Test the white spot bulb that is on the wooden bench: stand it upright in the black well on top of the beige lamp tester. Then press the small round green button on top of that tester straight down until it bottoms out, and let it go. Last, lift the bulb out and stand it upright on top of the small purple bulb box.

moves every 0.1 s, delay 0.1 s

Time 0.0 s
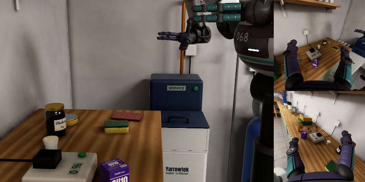C514 R530518497433506426429467562083t500450596i508549597m492549597e545464513 L533497380425507566566506575083t500550596i508451597m492451597e616499330

hold
R500502500 L500502500
R500509500e500509500 L500509500e500509500
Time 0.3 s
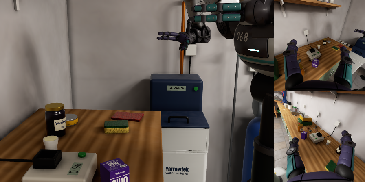C514 R530519497433506426429467562083t500450596i508549597m492549597e545464513 L533497380425507566566506575083t500550596i508451597m492451597e616499330

R500518500e500518500 L500518500e500518500
R500523500e500523501 L500523500e500522500
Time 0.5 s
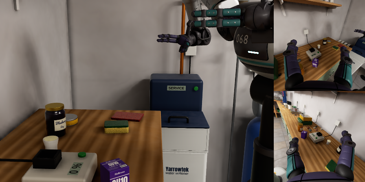C514 R530523498433506426429467562083t500450596i508549597m492549597e545468514 L533501380425507566566505575083t500550596i508451597m492451597e616503330

R500524500e500524503 L500524500e500522500
R500522500e500522502 L500522500e500521500
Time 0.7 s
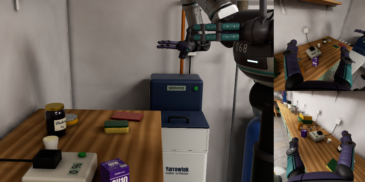C514 R529530497433506426429467562083t500450596i508549597m492549597e545474514 L533508380425507566566505575083t500550596i508451597m492451597e616508330

R500520500e500520500 L500520500e500519500
R500515500e500516496 L500515500e500518500
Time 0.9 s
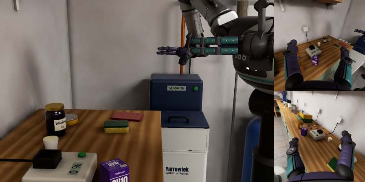C514 R529533497433506426429467562083t500450596i508549597m492549597e545478514 L533511380425507566566505575083t500550596i508451597m492451597e616512330

R501507500e500509495 L500507500e499512500
hold
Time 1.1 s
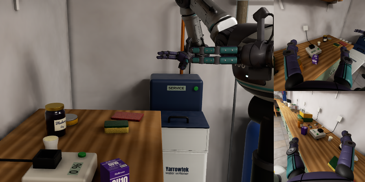C514 R530535497433506426429467562083t500450596i508549597m492549597e545480513 L533513380425507566566506575083t500550596i508451597m492451597e616515330

hold
hold
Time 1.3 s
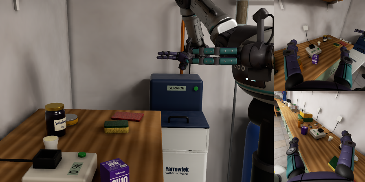C514 R530535497433506426429467562083t500450596i508549597m492549597e545480513 L533513380425507566566506575083t500550596i508451597m492451597e616515330

hold
R494503498500501498500
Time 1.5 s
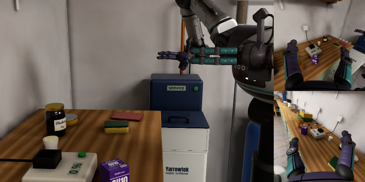C514 R530535497433506426429467562083t500450596i508549597m492549597e545480513 L533513380425507566566506575083t500550596i508451597m492451597e616515330

R487507496501502496500
R476513492502503493500
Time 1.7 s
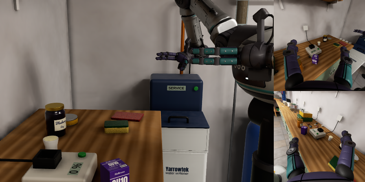C514 R526537496432510428429470563083t500450596i508549597m492549597e544480512 L533513380425507566566506575083t500550596i508451597m492451597e616515330

R466518489502505491500e483503489
R460522487502506489500e477505485
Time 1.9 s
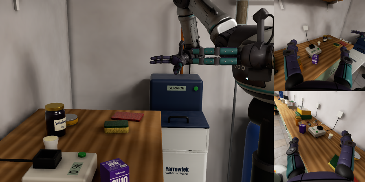C514 R520540494430514430429473565083t500450596i508549597m492549597e540481510 L533513380425507566566506575083t500550596i508451597m492451597e616515330

R456525485502507487500e479505485
R454525484503508487500e483505486
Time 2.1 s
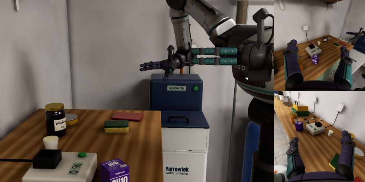C514 R507547490428525435430480569083t500450596i508549597m492549597e536482507 L533513380425507566566506575083t500550596i508451597m492451597e616515330

R455525485503508487500e484506487
R455525485502509488500e483509487
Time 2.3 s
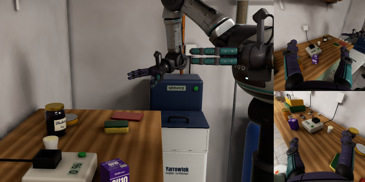C514 R500551487428531438432484571083t500450596i508549597m492549597e532483504 L533513380425507566566506575083t500550596i508451597m492451597e616515330

R454525484502509488500
R454525484503509488500
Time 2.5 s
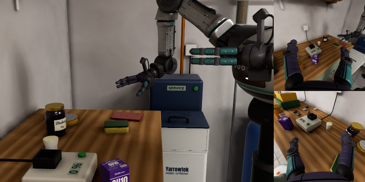C514 R487559483427541445437490577083t500450596i508549597m492549597e528486501 L533513380425507566566505575083t500550596i508451597m492451597e616515330

R454525484503509488500
R455525484502510489500
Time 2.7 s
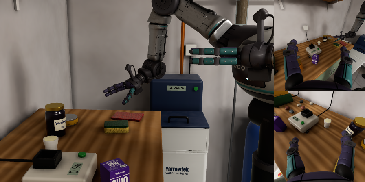C514 R480563480427547450440493580083t500450596i508549597m492549597e524489496 L533513380425507566566506575083t500550596i508451597m492451597e616515330

R455524485502510489500
R454524485503510489500
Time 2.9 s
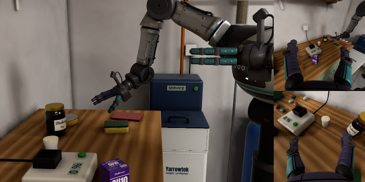C514 R470568477428554456446496584083t500450596i508549597m492549597e520493491 L533513380425507566566506575083t500550596i508451597m492451597e616515330

R455525484503511490500
R458524485502510491500
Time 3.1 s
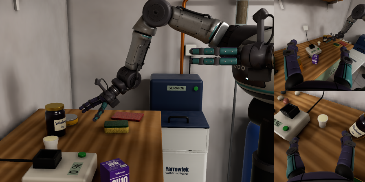C514 R460574473429560463453498588083t500450596i508549597m492549597e516499486 L533513380425507566566506575083t500550596i508451597m492451597e616515330

R462520487502509492500
R473514491502507494500
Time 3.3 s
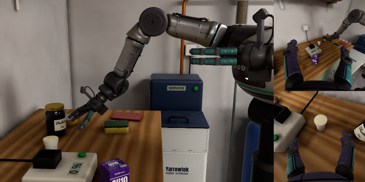C514 R452579470431565469459500591083t500450596i508549597m492549597e514506482 L533513380425507566566506575083t500550596i508451597m492451597e616515330

R484508495502504497500
R492503498501502499500
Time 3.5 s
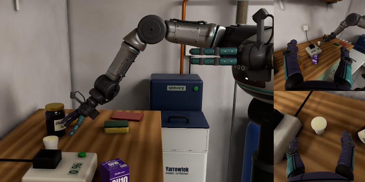C514 R448581469432568472462500592083t500450596i508549597m492549597e513510481 L533513380425507566566506575083t500550596i508451597m492451597e616515330

hold
R499500501
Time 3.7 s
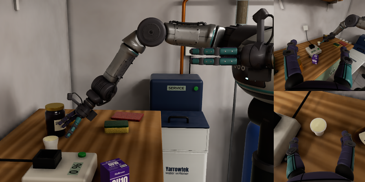C514 R447581469432568473463500593083t500450596i508549597m492549597e513510481 L533513380425507566566506575083t500550596i508451597m492451597e616515330

hold
hold
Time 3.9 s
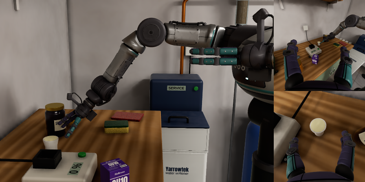C514 R447581469432568473463500593083t500450596i508549597m492549597e513511481 L533513380425507566566506575083t500550596i508451597m492451597e616515330

hold
R496503498t500503500i500497500m500497500
R491508496t500507500i500493500m500493500
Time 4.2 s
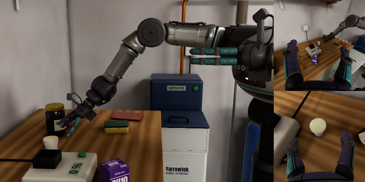C514 R447582469432568473463500593083t500450596i508549597m492549597e513512481 L533513380425507566566506575083t500550596i508451597m492451597e616515330

R484513495t500510500i500490500m500490500
R479516496t500511500i500490500m500490500
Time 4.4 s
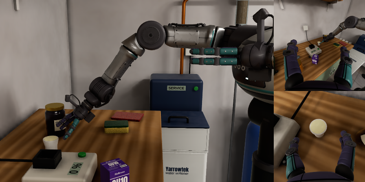C514 R444584467432568473462500593077t500455596i508544597m492544597e512517481 L533513380425507566566506575083t500550596i508451597m492451597e616515330

R481513498500501500500t500509500i500490500m500490500
R488509494t500507500i500489500m500489500
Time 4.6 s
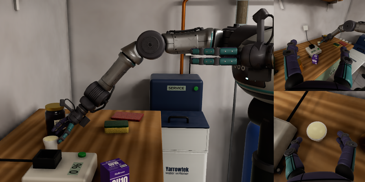C514 R439588467432568473463499593065t500462596i508538597m492538597e513526477 L533513380425507566566506575083t500550596i508451597m492451597e616515330

R494504494499500500500t500505500i500489500m500489500
Rt500505500i500489500m500489500
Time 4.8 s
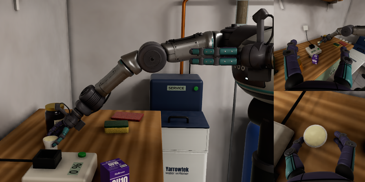C514 R437589465432568473463500593052t500466597i508530597m492530597e513530475 L533513380425507566566505575083t500550596i508451597m492451597e616515330

R500500500500500500500t500506500i500489500m500489500
Rt500507500i500490500m500490500
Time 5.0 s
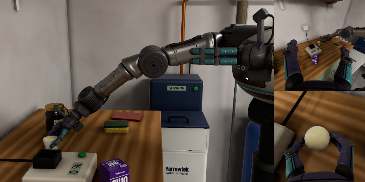C514 R437589465432568473463500593043t500469597i508523597m492523597e514531475 L533513380425507566566506575083t500550596i508451597m492451597e616515330

Rt500508500i500495500m500495500
Rt500499499i500498499m500498499
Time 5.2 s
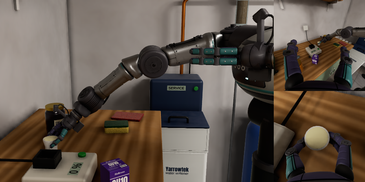C514 R437589465432568473463500593038t500471597i508521598m492520597e514531475 L533513380425507566566506575083t500550596i508451597m492451597e616515330

Rt500504499i500493498m500495498
Rt500510498i500488497m500491497
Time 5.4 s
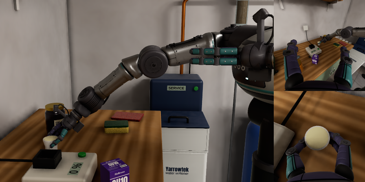C514 R437589465432568473463500593038t500471596i508521597m492519597e514531475 L533513380425507566566506575083t500550596i508451597m492451597e616515330

Rt500514498i500489497m500491498
Rt500515498i500488497m500490498
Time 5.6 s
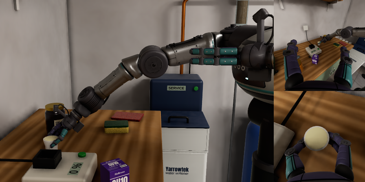C514 R437589465432568473463500593036t500471596i508519597m492518596e514531475 L533513380425507566566505575083t500550596i508451597m492451597e616515330

Rt500516498i500487497m500489498
Rt500515497
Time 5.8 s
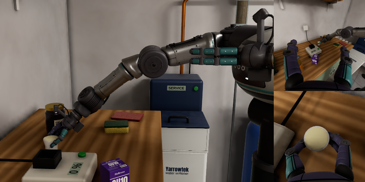C514 R437589465432568473463500593035t500472596i508519597m492517597e514531475 L533513380425507566566506575083t500550596i508451597m492451597e616515330

R500498500m500489497
R500494501
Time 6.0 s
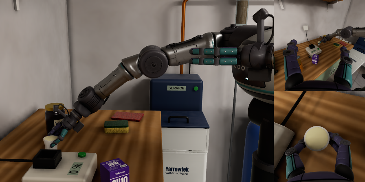C514 R437589465432568473463500593035t500472596i508519597m492517597e513530475 L533513380425507566566505575083t500550596i508451597m492451597e616515330

R500487501
R500476499
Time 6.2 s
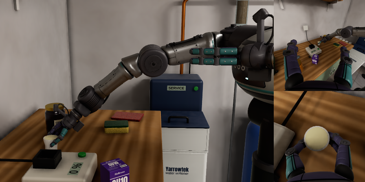C514 R437587466432568473463500593035t500472596i508519597m492517597e513527475 L533513380425507566566506575083t500550596i508451597m492451597e616515330

R501466495
R503461487500499500500
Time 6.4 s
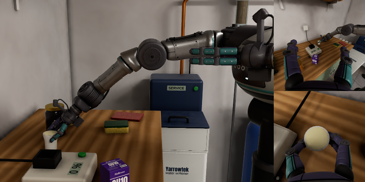C514 R437582465432568473463500593035t500472596i508519597m492517597e512519476 L533513380425507566566506575083t500550596i508451597m492451597e616515330

R505461478500498500500
R507469467500496500500
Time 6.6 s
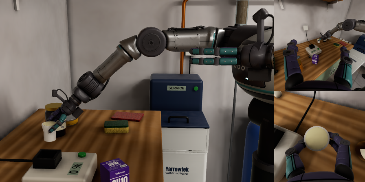C514 R438573461432568472462500592035t500472596i508519597m492517597e513510474 L533513380425507566566506575083t500550596i508451597m492451597e616515330

R508480459500494500500
R509491454500494500500
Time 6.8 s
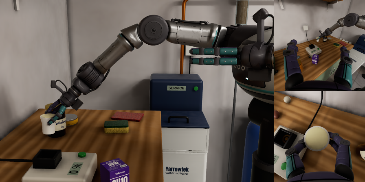C514 R440566451434568469457500590035t500472596i508519597m492517597e514505470 L533513380425507566566506575083t500550596i508451597m492451597e616515330

R509498452500494500500
R509502456500495500500
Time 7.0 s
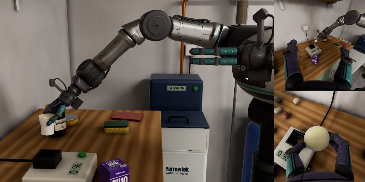C514 R442566443435568467454500589035t500472596i508519597m492517597e514505465 L533513380425507566566505575083t500550596i508451597m492451597e616515330

R508505463500495500500
R505507476
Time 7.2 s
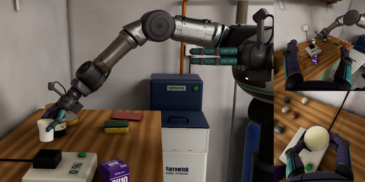C514 R444566434436568464451500587035t500472596i508519597m492517597e515506461 L533513380425507566566505575083t500550596i508451597m492451597e616515330

R502508488500498500500
R501505496
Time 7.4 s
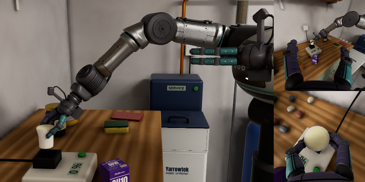C514 R445568429437568463449499586035t500472596i508519597m492517597e515508459 L533513380425507566566505575083t500550596i508451597m492451597e616515330

hold
R500500500
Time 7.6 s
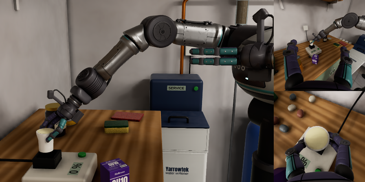C514 R445569429437568463449500586035t500472596i508519597m492517597e515508459 L533513380425507566566505575083t500550596i508451597m492451597e616515330

hold
R500499500
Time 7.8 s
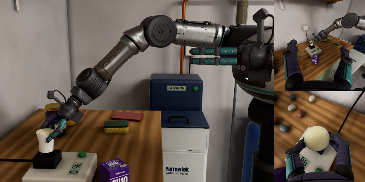C514 R445569429437568463448500586035t500472596i508519597m492517597e515508459 L533513380425507566566506575083t500550596i508451597m492451597e616515330

hold
hold
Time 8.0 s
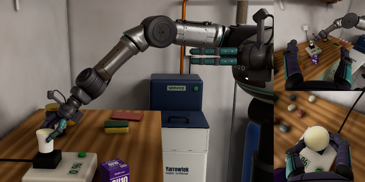C514 R445569429437568463449500586035t500472596i508519597m492517597e515508459 L533513380425507566566506575083t500550596i508451597m492451597e616515330

hold
R500503500500500498500
R500507499500500496500
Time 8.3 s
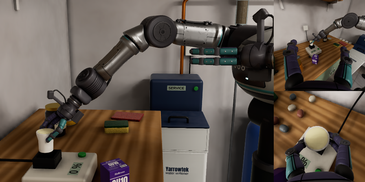C514 R445569429437568463449500586035t500472596i508519597m492517597e515509457 L533513380425507566566506575083t500550596i508451597m492451597e616515330

R501509499500500497500
R501511500
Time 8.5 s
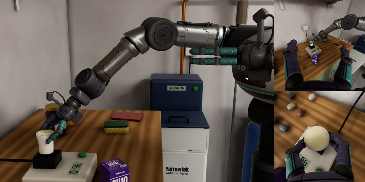C514 R445571428440570463449501586035t500472596i508519597m492517597e516511456 L533513380425507566566505575083t500550596i508451597m492451597e616515330

R500511501
R500510500
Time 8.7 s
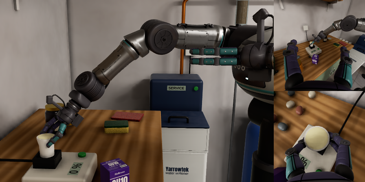C514 R445574428440571463449501586035t500472596i508519597m492517597e515513456 L533513380425507566566506575083t500550596i508451597m492451597e616515330

R501508500
R500504500
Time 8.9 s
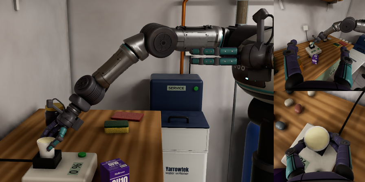C514 R445576428440571463449502586035t500472596i508519597m492517597e515514456 L533513380425507566566505575083t500550596i508451597m492451597e616515330

hold
hold
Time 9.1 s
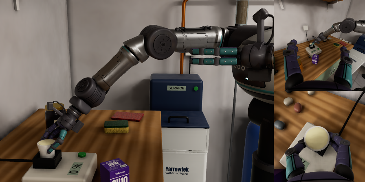C514 R445577428440571463449501586035t500472596i508519597m492517597e515515456 L533513380425507566566506575083t500550596i508451597m492451597e616515330

hold
Rt500507499i500493498m500494498
Rt500499500i500499500m500499500
Ri500501500m500501500
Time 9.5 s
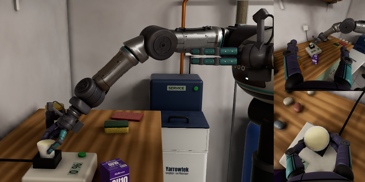C514 R445577428440571463449501586036t500471596i508519597m492518597e515515456 L533513380425507566566506575083t500550596i508451597m492451597e616515330

Rm500501500
Rt500501500i500501500m500501500
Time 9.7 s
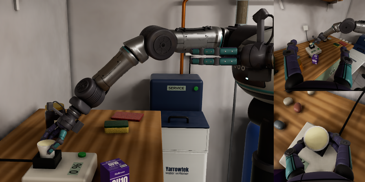C514 R445577428440571463449501586038t500470596i508521597m492519597e515515456 L533513380425507566566505575083t500550596i508451597m492451597e616515330

Rt500499500i500501500m500501500
Rt500496500i500505500m500505500
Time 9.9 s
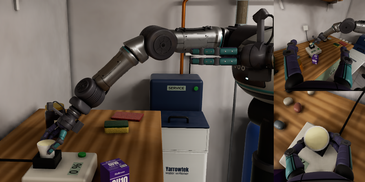C514 R445577428440571463449501586039t500470596i508521597m492519597e515515456 L533513380425507566566506575083t500550596i508451597m492451597e616515330

Rt500491500i500511500m500512500
Rt500490500i500514500m500516500
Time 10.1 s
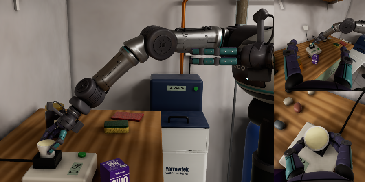C514 R445577428440571463449501586047t500466596i508525597m492523597e515515456 L533513380425507566566505575083t500550596i508451597m492451597e616515330

Rt500491500i500513499m500515499
Rt500495500i500508499m500509499
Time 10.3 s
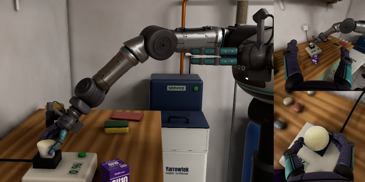C514 R445577428440571463449501586065t500459596i508535597m492535597e515515456 L533513380425507566566506575083t500550596i508451597m492451597e616515330

Rt500499500
Rt500502500m500502500
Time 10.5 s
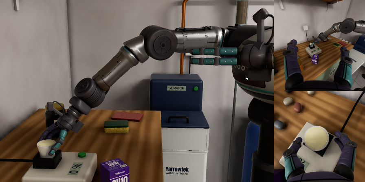C514 R445577428440571463449501586067t500458596i508537597m492537596e515515456 L533513380425507566566506575083t500550596i508451597m492451597e616515330

hold
R502499502t500502500
R506497505
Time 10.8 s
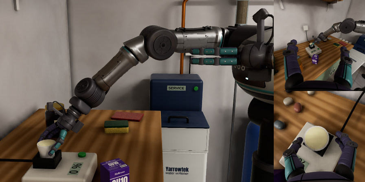C514 R445577428440571463449501586066t500460596i508538597m492538597e515514457 L533513380425507566566505575083t500550596i508451597m492451597e616515330

R509496507e497485516
R512495507500500499500e496485525
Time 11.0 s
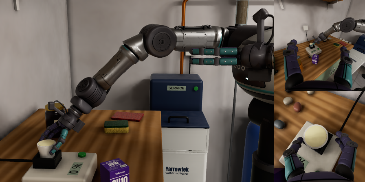C514 R447576430440571463449501586066t500461596i508538597m492538597e514511460 L533513380425507566566506575083t500550596i508451597m492451597e616515330

R516499505500500497500e495496542
R513494505500500500500e496504550
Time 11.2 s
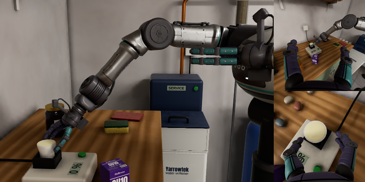C514 R451576431441572463449503586066t500461596i508538597m492538597e513510469 L533513379425507566566505575083t500550596i508451597m492451597e616515330

R510488506e500502540
R519494502500498501500
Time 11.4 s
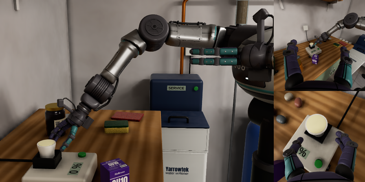C514 R452574433440571463449502586066t500461596i508538597m492538597e513510478 L533513380425507566566506575083t500550596i508451597m492451597e616515330

R535504494501495500500
R539510490501494501500
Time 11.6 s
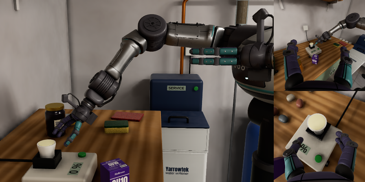C514 R457573433441571462447501585066t500461596i508538597m492538597e513511484 L533513380425507566566505575083t500550596i508451597m492451597e616515330

R534513490500494501500
R523514492500496501500
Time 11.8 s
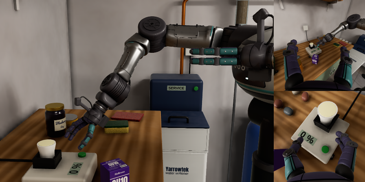C514 R467577430442571459443500582066t500461596i508538597m492538597e513514487 L533513380425507566566506575083t500550596i508451597m492451597e616515330

R511512496
R504509499
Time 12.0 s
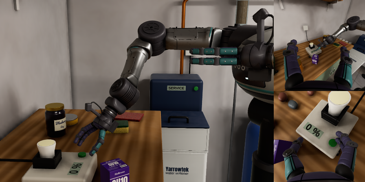C514 R470579429442570459442500581066t500461596i508538597m492538597e513517488 L533513380425507566566506575083t500550596i508451597m492451597e616515330

hold
R500501500
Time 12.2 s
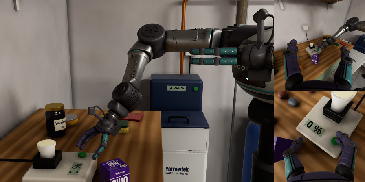C514 R470580429442571459441500581066t500461596i508538597m492538597e513518488 L533513380425507566566506575083t500550596i508451597m492451597e616515330

hold
hold
R500503500
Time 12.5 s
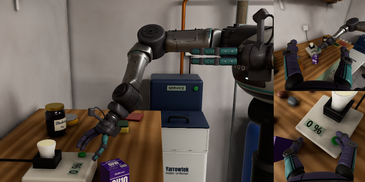C514 R470581429442571459441500581066t500461596i508538597m492538597e513518487 L533513380425507566566506575083t500550596i508451597m492451597e616515330

R499506500
R499506500
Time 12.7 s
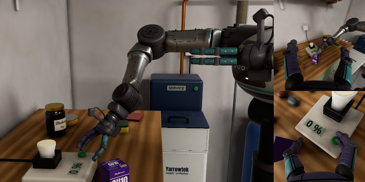C514 R470581429442571459442500581066t500461596i508538597m492538597e513519487 L533513380425507566566506575083t500550596i508451597m492451597e616515330

R500506500
R501506500
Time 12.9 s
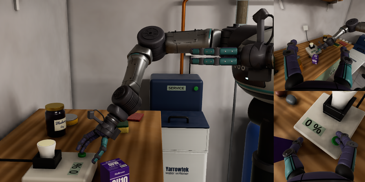C514 R470583429442570459441499581066t500461596i508538597m492539596e513520487 L533513380425507566566506575083t500550596i508451597m492451597e616515330

R500506500
R500505501
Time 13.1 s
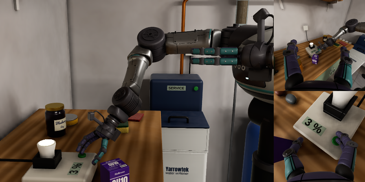C514 R470583429442570459441499581066t500461596i508538597m492539596e513520487 L533513380425507566566506575083t500550596i508451597m492451597e616515330

R500505501m500498501
hold
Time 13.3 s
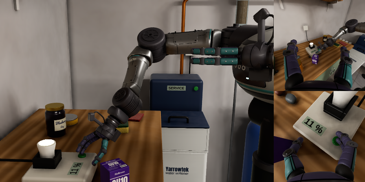C514 R470583429442570459441499581066t500461596i508538597m492539596e513520487 L533513380425507566566506575083t500550596i508451597m492451597e616515330

hold
R500498501m500497502
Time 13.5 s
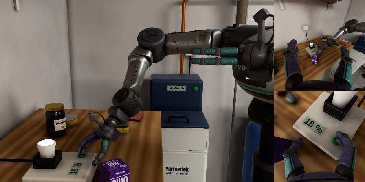C514 R470583429442570459441498581066t500461596i508538597m492539596e513520487 L533513380425507566566506575083t500550596i508451597m492451597e616515330

R499491501
R494482502499503499500
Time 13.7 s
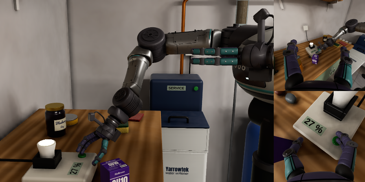C514 R470582429442571459442499581066t500461596i508538597m492538597e513519487 L533513380425507566566505575083t500550596i508451597m492451597e616515330

R489477502499508500500m500499500
R482480503499513501500m500501499
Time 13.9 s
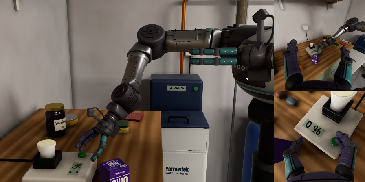C514 R468578429441571461444499583065t500461596i508538597m492537598e513515486 L533513380425507566566505575083t500550596i508451597m492451597e616515330

R475485504499516502500
R472489504499517502500
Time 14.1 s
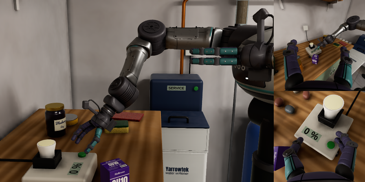C514 R464574430436570467454500589065t500461596i508538597m492537597e513514484 L533513380425507566566506575083t500550596i508451597m492451597e616515330

R471495502499515501500
R471503498499509501500
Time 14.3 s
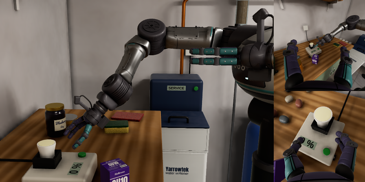C514 R457572431432569475465500594066t500461596i508538597m492538597e512514480 L533513380425507566566506575083t500550596i508451597m492451597e616515330

R472510494
R478510494
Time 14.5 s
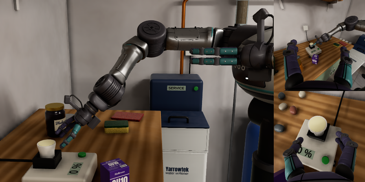C514 R451574430430568478470500595066t500461596i508538597m492538597e512517474 L533513380425507566566506575083t500550596i508451597m492451597e616515330

R485507495
R493504498
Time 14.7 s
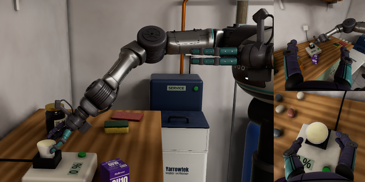C514 R447576429430568478470500595066t500461596i508538597m492538597e512520470 L533513380425507566566505575083t500550596i508451597m492451597e616515330

R498501500
hold
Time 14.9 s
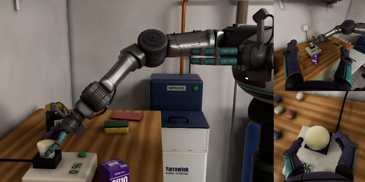C514 R445577428430568478470500595066t500461596i508538597m492538597e512521469 L533513380425507566566506575083t500550596i508451597m492451597e616515330

hold
Rt500502500i500498500m500498500
Rt500505500i500494500m500494500
Rt500509500i500491500m500491500
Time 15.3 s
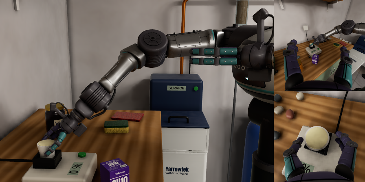C514 R445576428430568478470500595062t500463596i508536597m492536597e512521469 L533513380425507566566506575083t500550596i508451597m492451597e616515330

Rt500511500i500489500m500489500
Ri500488500m500489500
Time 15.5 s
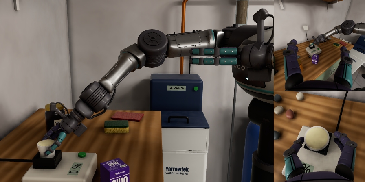C514 R445576428430568478470500595053t500467596i508531597m492532597e512521469 L533513380425507566566506575083t500550596i508451597m492451597e616515330

Rt500506500i500488500m500488500
Rt500505500i500493500m500490500
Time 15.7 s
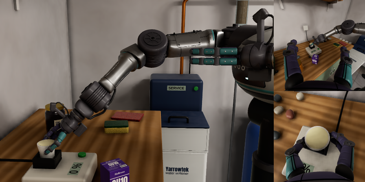C514 R445576428430568478470500595041t500472596i508524597m492525597e512521469 L533513380425507566566506575083t500550596i508451597m492451597e616515330

Rt500494500i500501500m500495500
Rt500500499i500499500m500499500
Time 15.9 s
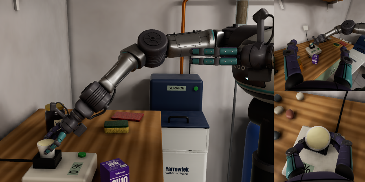C514 R445576428430568478470500595038t500472596i508522597m492520597e512521469 L533513380425507566566506575083t500550596i508451597m492451597e616515330

Rt500508499i500495499m500497499
Rt500515498i500490498m500492498
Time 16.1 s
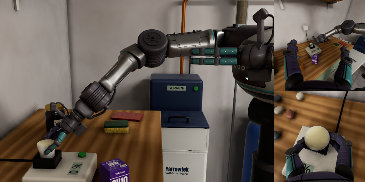C514 R445576428430568478470500595039t500471596i508522597m492520597e512521469 L533513380425507566566506575083t500550596i508451597m492451597e616515330

Rt500516497i500488497m500489497
R500499500i500488497m500488497
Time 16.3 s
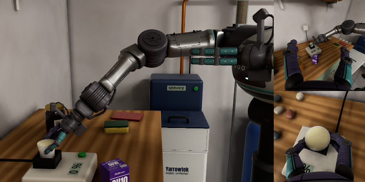C514 R445576428430568478470500595035t500474596i508522597m492520597e512521469 L533513380425507566566505575083t500550596i508451597m492451597e616515330

R500493500t500514497i500486497m500487496
R500486500
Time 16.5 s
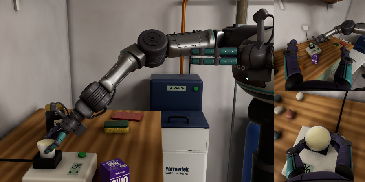C514 R445576428430568478470500595035t500474596i508521596m492519597e512520470 L533513380425507566566505575083t500550596i508451597m492451597e616515330

R501478500i500487497e499488508
R503473499500499500500
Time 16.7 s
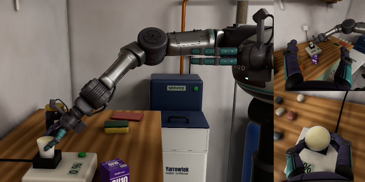C514 R445572428430568478470500595035t500474596i508521597m492519596e512517471 L533513380425507566566505575083t500550596i508451597m492451597e616515330

R517476493500495500500
R533482486500490500500
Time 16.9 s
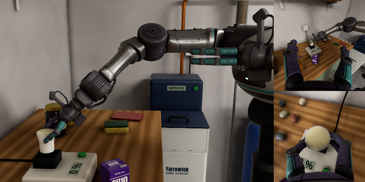C514 R447566428431568477468500595035t500474596i508521597m492519596e512513474 L533513380425507566566505575083t500550596i508451597m492451597e616515330

R544490481500489500500
R549496478500489500500
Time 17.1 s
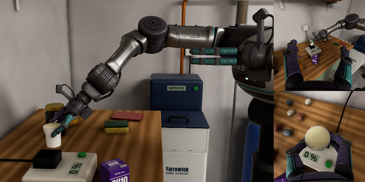C514 R455563424433568471461500592035t500474596i508521597m492519596e513509478 L533513380425507566566506575083t500550596i508451597m492451597e616515330

R551499477500489500500
R551500478500489500500
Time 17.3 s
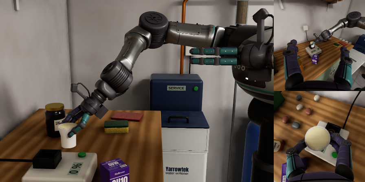C514 R466563419435568466453500588035t500474596i508521597m492519596e513507479 L533513380425507566566506575083t500550596i508451597m492451597e616515330

R547502480500489499500
R541505482500490499500
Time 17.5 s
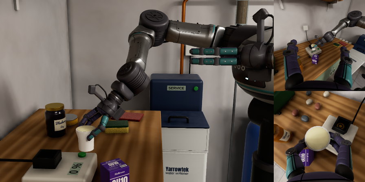C514 R477563415438568461446500584035t500474596i508521597m492519596e513506478 L533513380425507566566506575083t500550596i508451597m492451597e616515330

R529507487500492500500
R516508493500495500500
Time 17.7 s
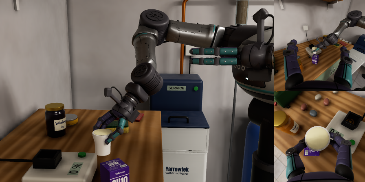C514 R486564411441568456440500580035t500474596i508521597m492519596e513507477 L533513380425507566566506575083t500550596i508451597m492451597e616515330

R507506497
hold
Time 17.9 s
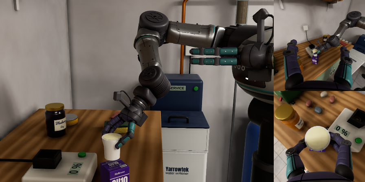C514 R488566410443568455438500578035t500474596i508521597m492519596e513508477 L533513380425507566566506575083t500550596i508451597m492451597e616515330

hold
hold
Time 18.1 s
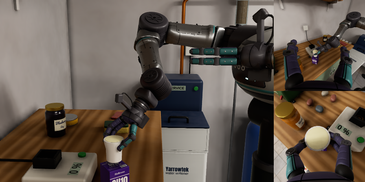C514 R488566410443568455438500578035t500474596i508521597m492519596e513508476 L533513380425507566566506575083t500550596i508451597m492451597e616515330

R500503500
R501506499
R501506499
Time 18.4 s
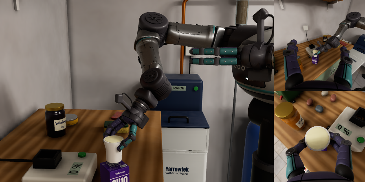C514 R489568409443568455438500579035t500474596i508521597m492519596e513509476 L533513380425507566566506575083t500550596i508451597m492451597e616515330

R500504499
R500503500
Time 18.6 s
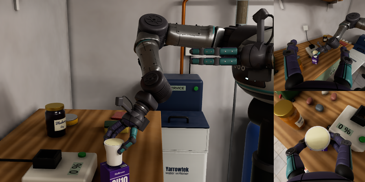C514 R488569409443568455438500578035t500474596i508521597m492519596e513510476 L533513380425507566566505575083t500550596i508451597m492451597e616515330

R501503500
hold
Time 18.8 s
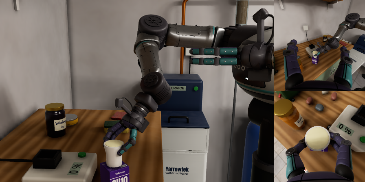C514 R489569409443568455438500578035t500474596i508521597m492519596e513511476 L533513380425507566566506575083t500550596i508451597m492451597e616515330

hold
Rt500511498i500491498m500491498
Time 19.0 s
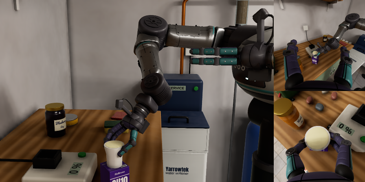C514 R489569409443568455438500578039t500472596i508523597m492521597e513511476 L533513380425507566566505575083t500550596i508451597m492451597e616515330

Rt500504500i500497500m500497500
Rt500499500i500501500m500501500
hold
Ri500501500m500501500
Rt500499500i500501500m500501500
Rt500497500i500503500m500503500
Rt500493500i500508500m500508500
Rt500491500i500511500m500513500
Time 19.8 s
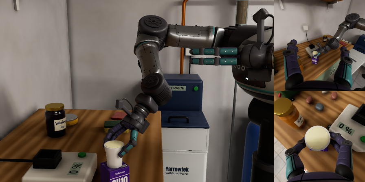C514 R489569409443568455438500578044t500469596i508525597m492523597e513511476 L533513380425507566566506575083t500550596i508451597m492451597e616515330

Rt500490500i500512500m500514500
Rt500491500i500511500m500512500
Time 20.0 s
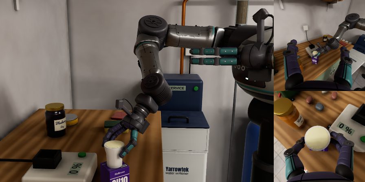C514 R489569409443568455438500578055t500464596i508531597m492530597e513511476 L533513380425507566566506575083t500550596i508451597m492451597e616515330

Rt500495500m500508500
Rt500499500
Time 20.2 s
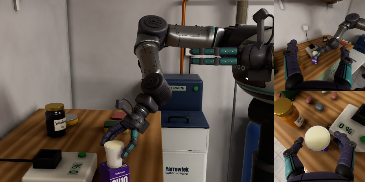C514 R489569409443568455438500578069t500458596i508538597m492538597e513511476 L533513380425507566566506575083t500550596i508451597m492451597e616515330

hold
hold
hold
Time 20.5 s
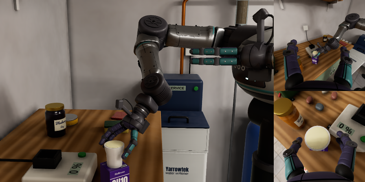C514 R489569409443568455438500578069t500459596i508540597m492540597e513511476 L533513380425507566566506575083t500550596i508451597m492451597e616515330

R500499501
R503496503e500501506
R508492506
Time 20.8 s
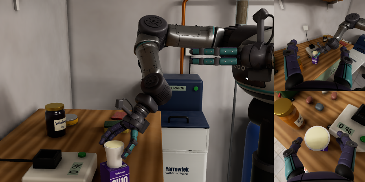C514 R489569410443568455438500578069t500459596i508540597m492540597e513511477 L533513380425507566566506575083t500550596i508451597m492451597e616515330

R515484511
R520477516
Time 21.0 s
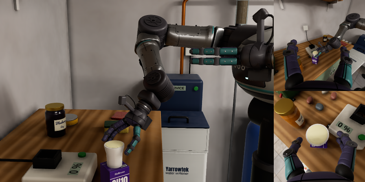C514 R492566412443568455438500578069t500459596i508540597m492540597e513509479 L533513380425507566566505575083t500550596i508451597m492451597e616515330

R523475519
R523476518
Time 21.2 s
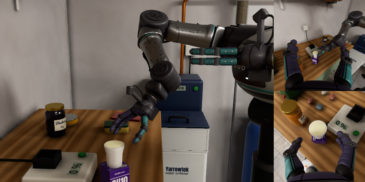C514 R498559417443568455438500578069t500459596i508540597m492540597e514505484 L533513380425507566566506575083t500550596i508451597m492451597e616515330

R517481513
R510488508
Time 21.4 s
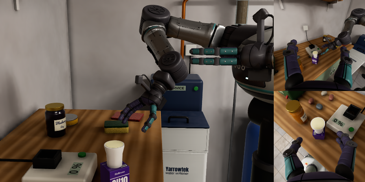C514 R502555420443568455438500578069t500459596i508540597m492540597e516502487 L533513380425507566566506575083t500550596i508451597m492451597e616515330

R504495504
R501498501
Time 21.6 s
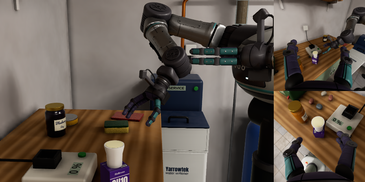C514 R502554420443568455438500578069t500459596i508540597m492540597e516501488 L533513380425507566566506575083t500550596i508451597m492451597e616515330

hold
hold
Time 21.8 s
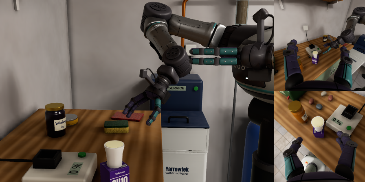C514 R502554420443568455438500578069t500459596i508540597m492540597e516501488 L533513380425507566566506575083t500550596i508451597m492451597e616515330

hold
hold
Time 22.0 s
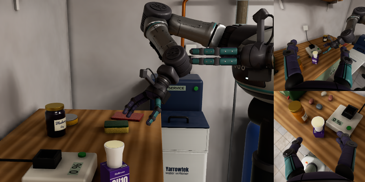C514 R502554420443568455438500578069t500459596i508540597m492540597e516501488 L533513380425507566566506575083t500550596i508451597m492451597e616515330

hold
hold
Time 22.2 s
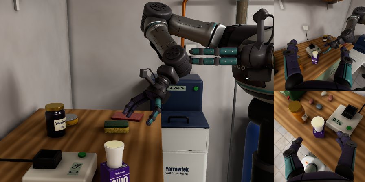C514 R502554420443568455438500578069t500459596i508540597m492540597e516501488 L533513380425507566566506575083t500550596i508451597m492451597e616515330

hold
hold
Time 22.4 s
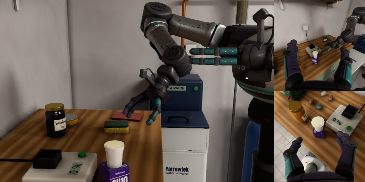C514 R502554420443568455438500578069t500459596i508540597m492540597e516501488 L533513380425507566566506575083t500550596i508451597m492451597e616515330

done
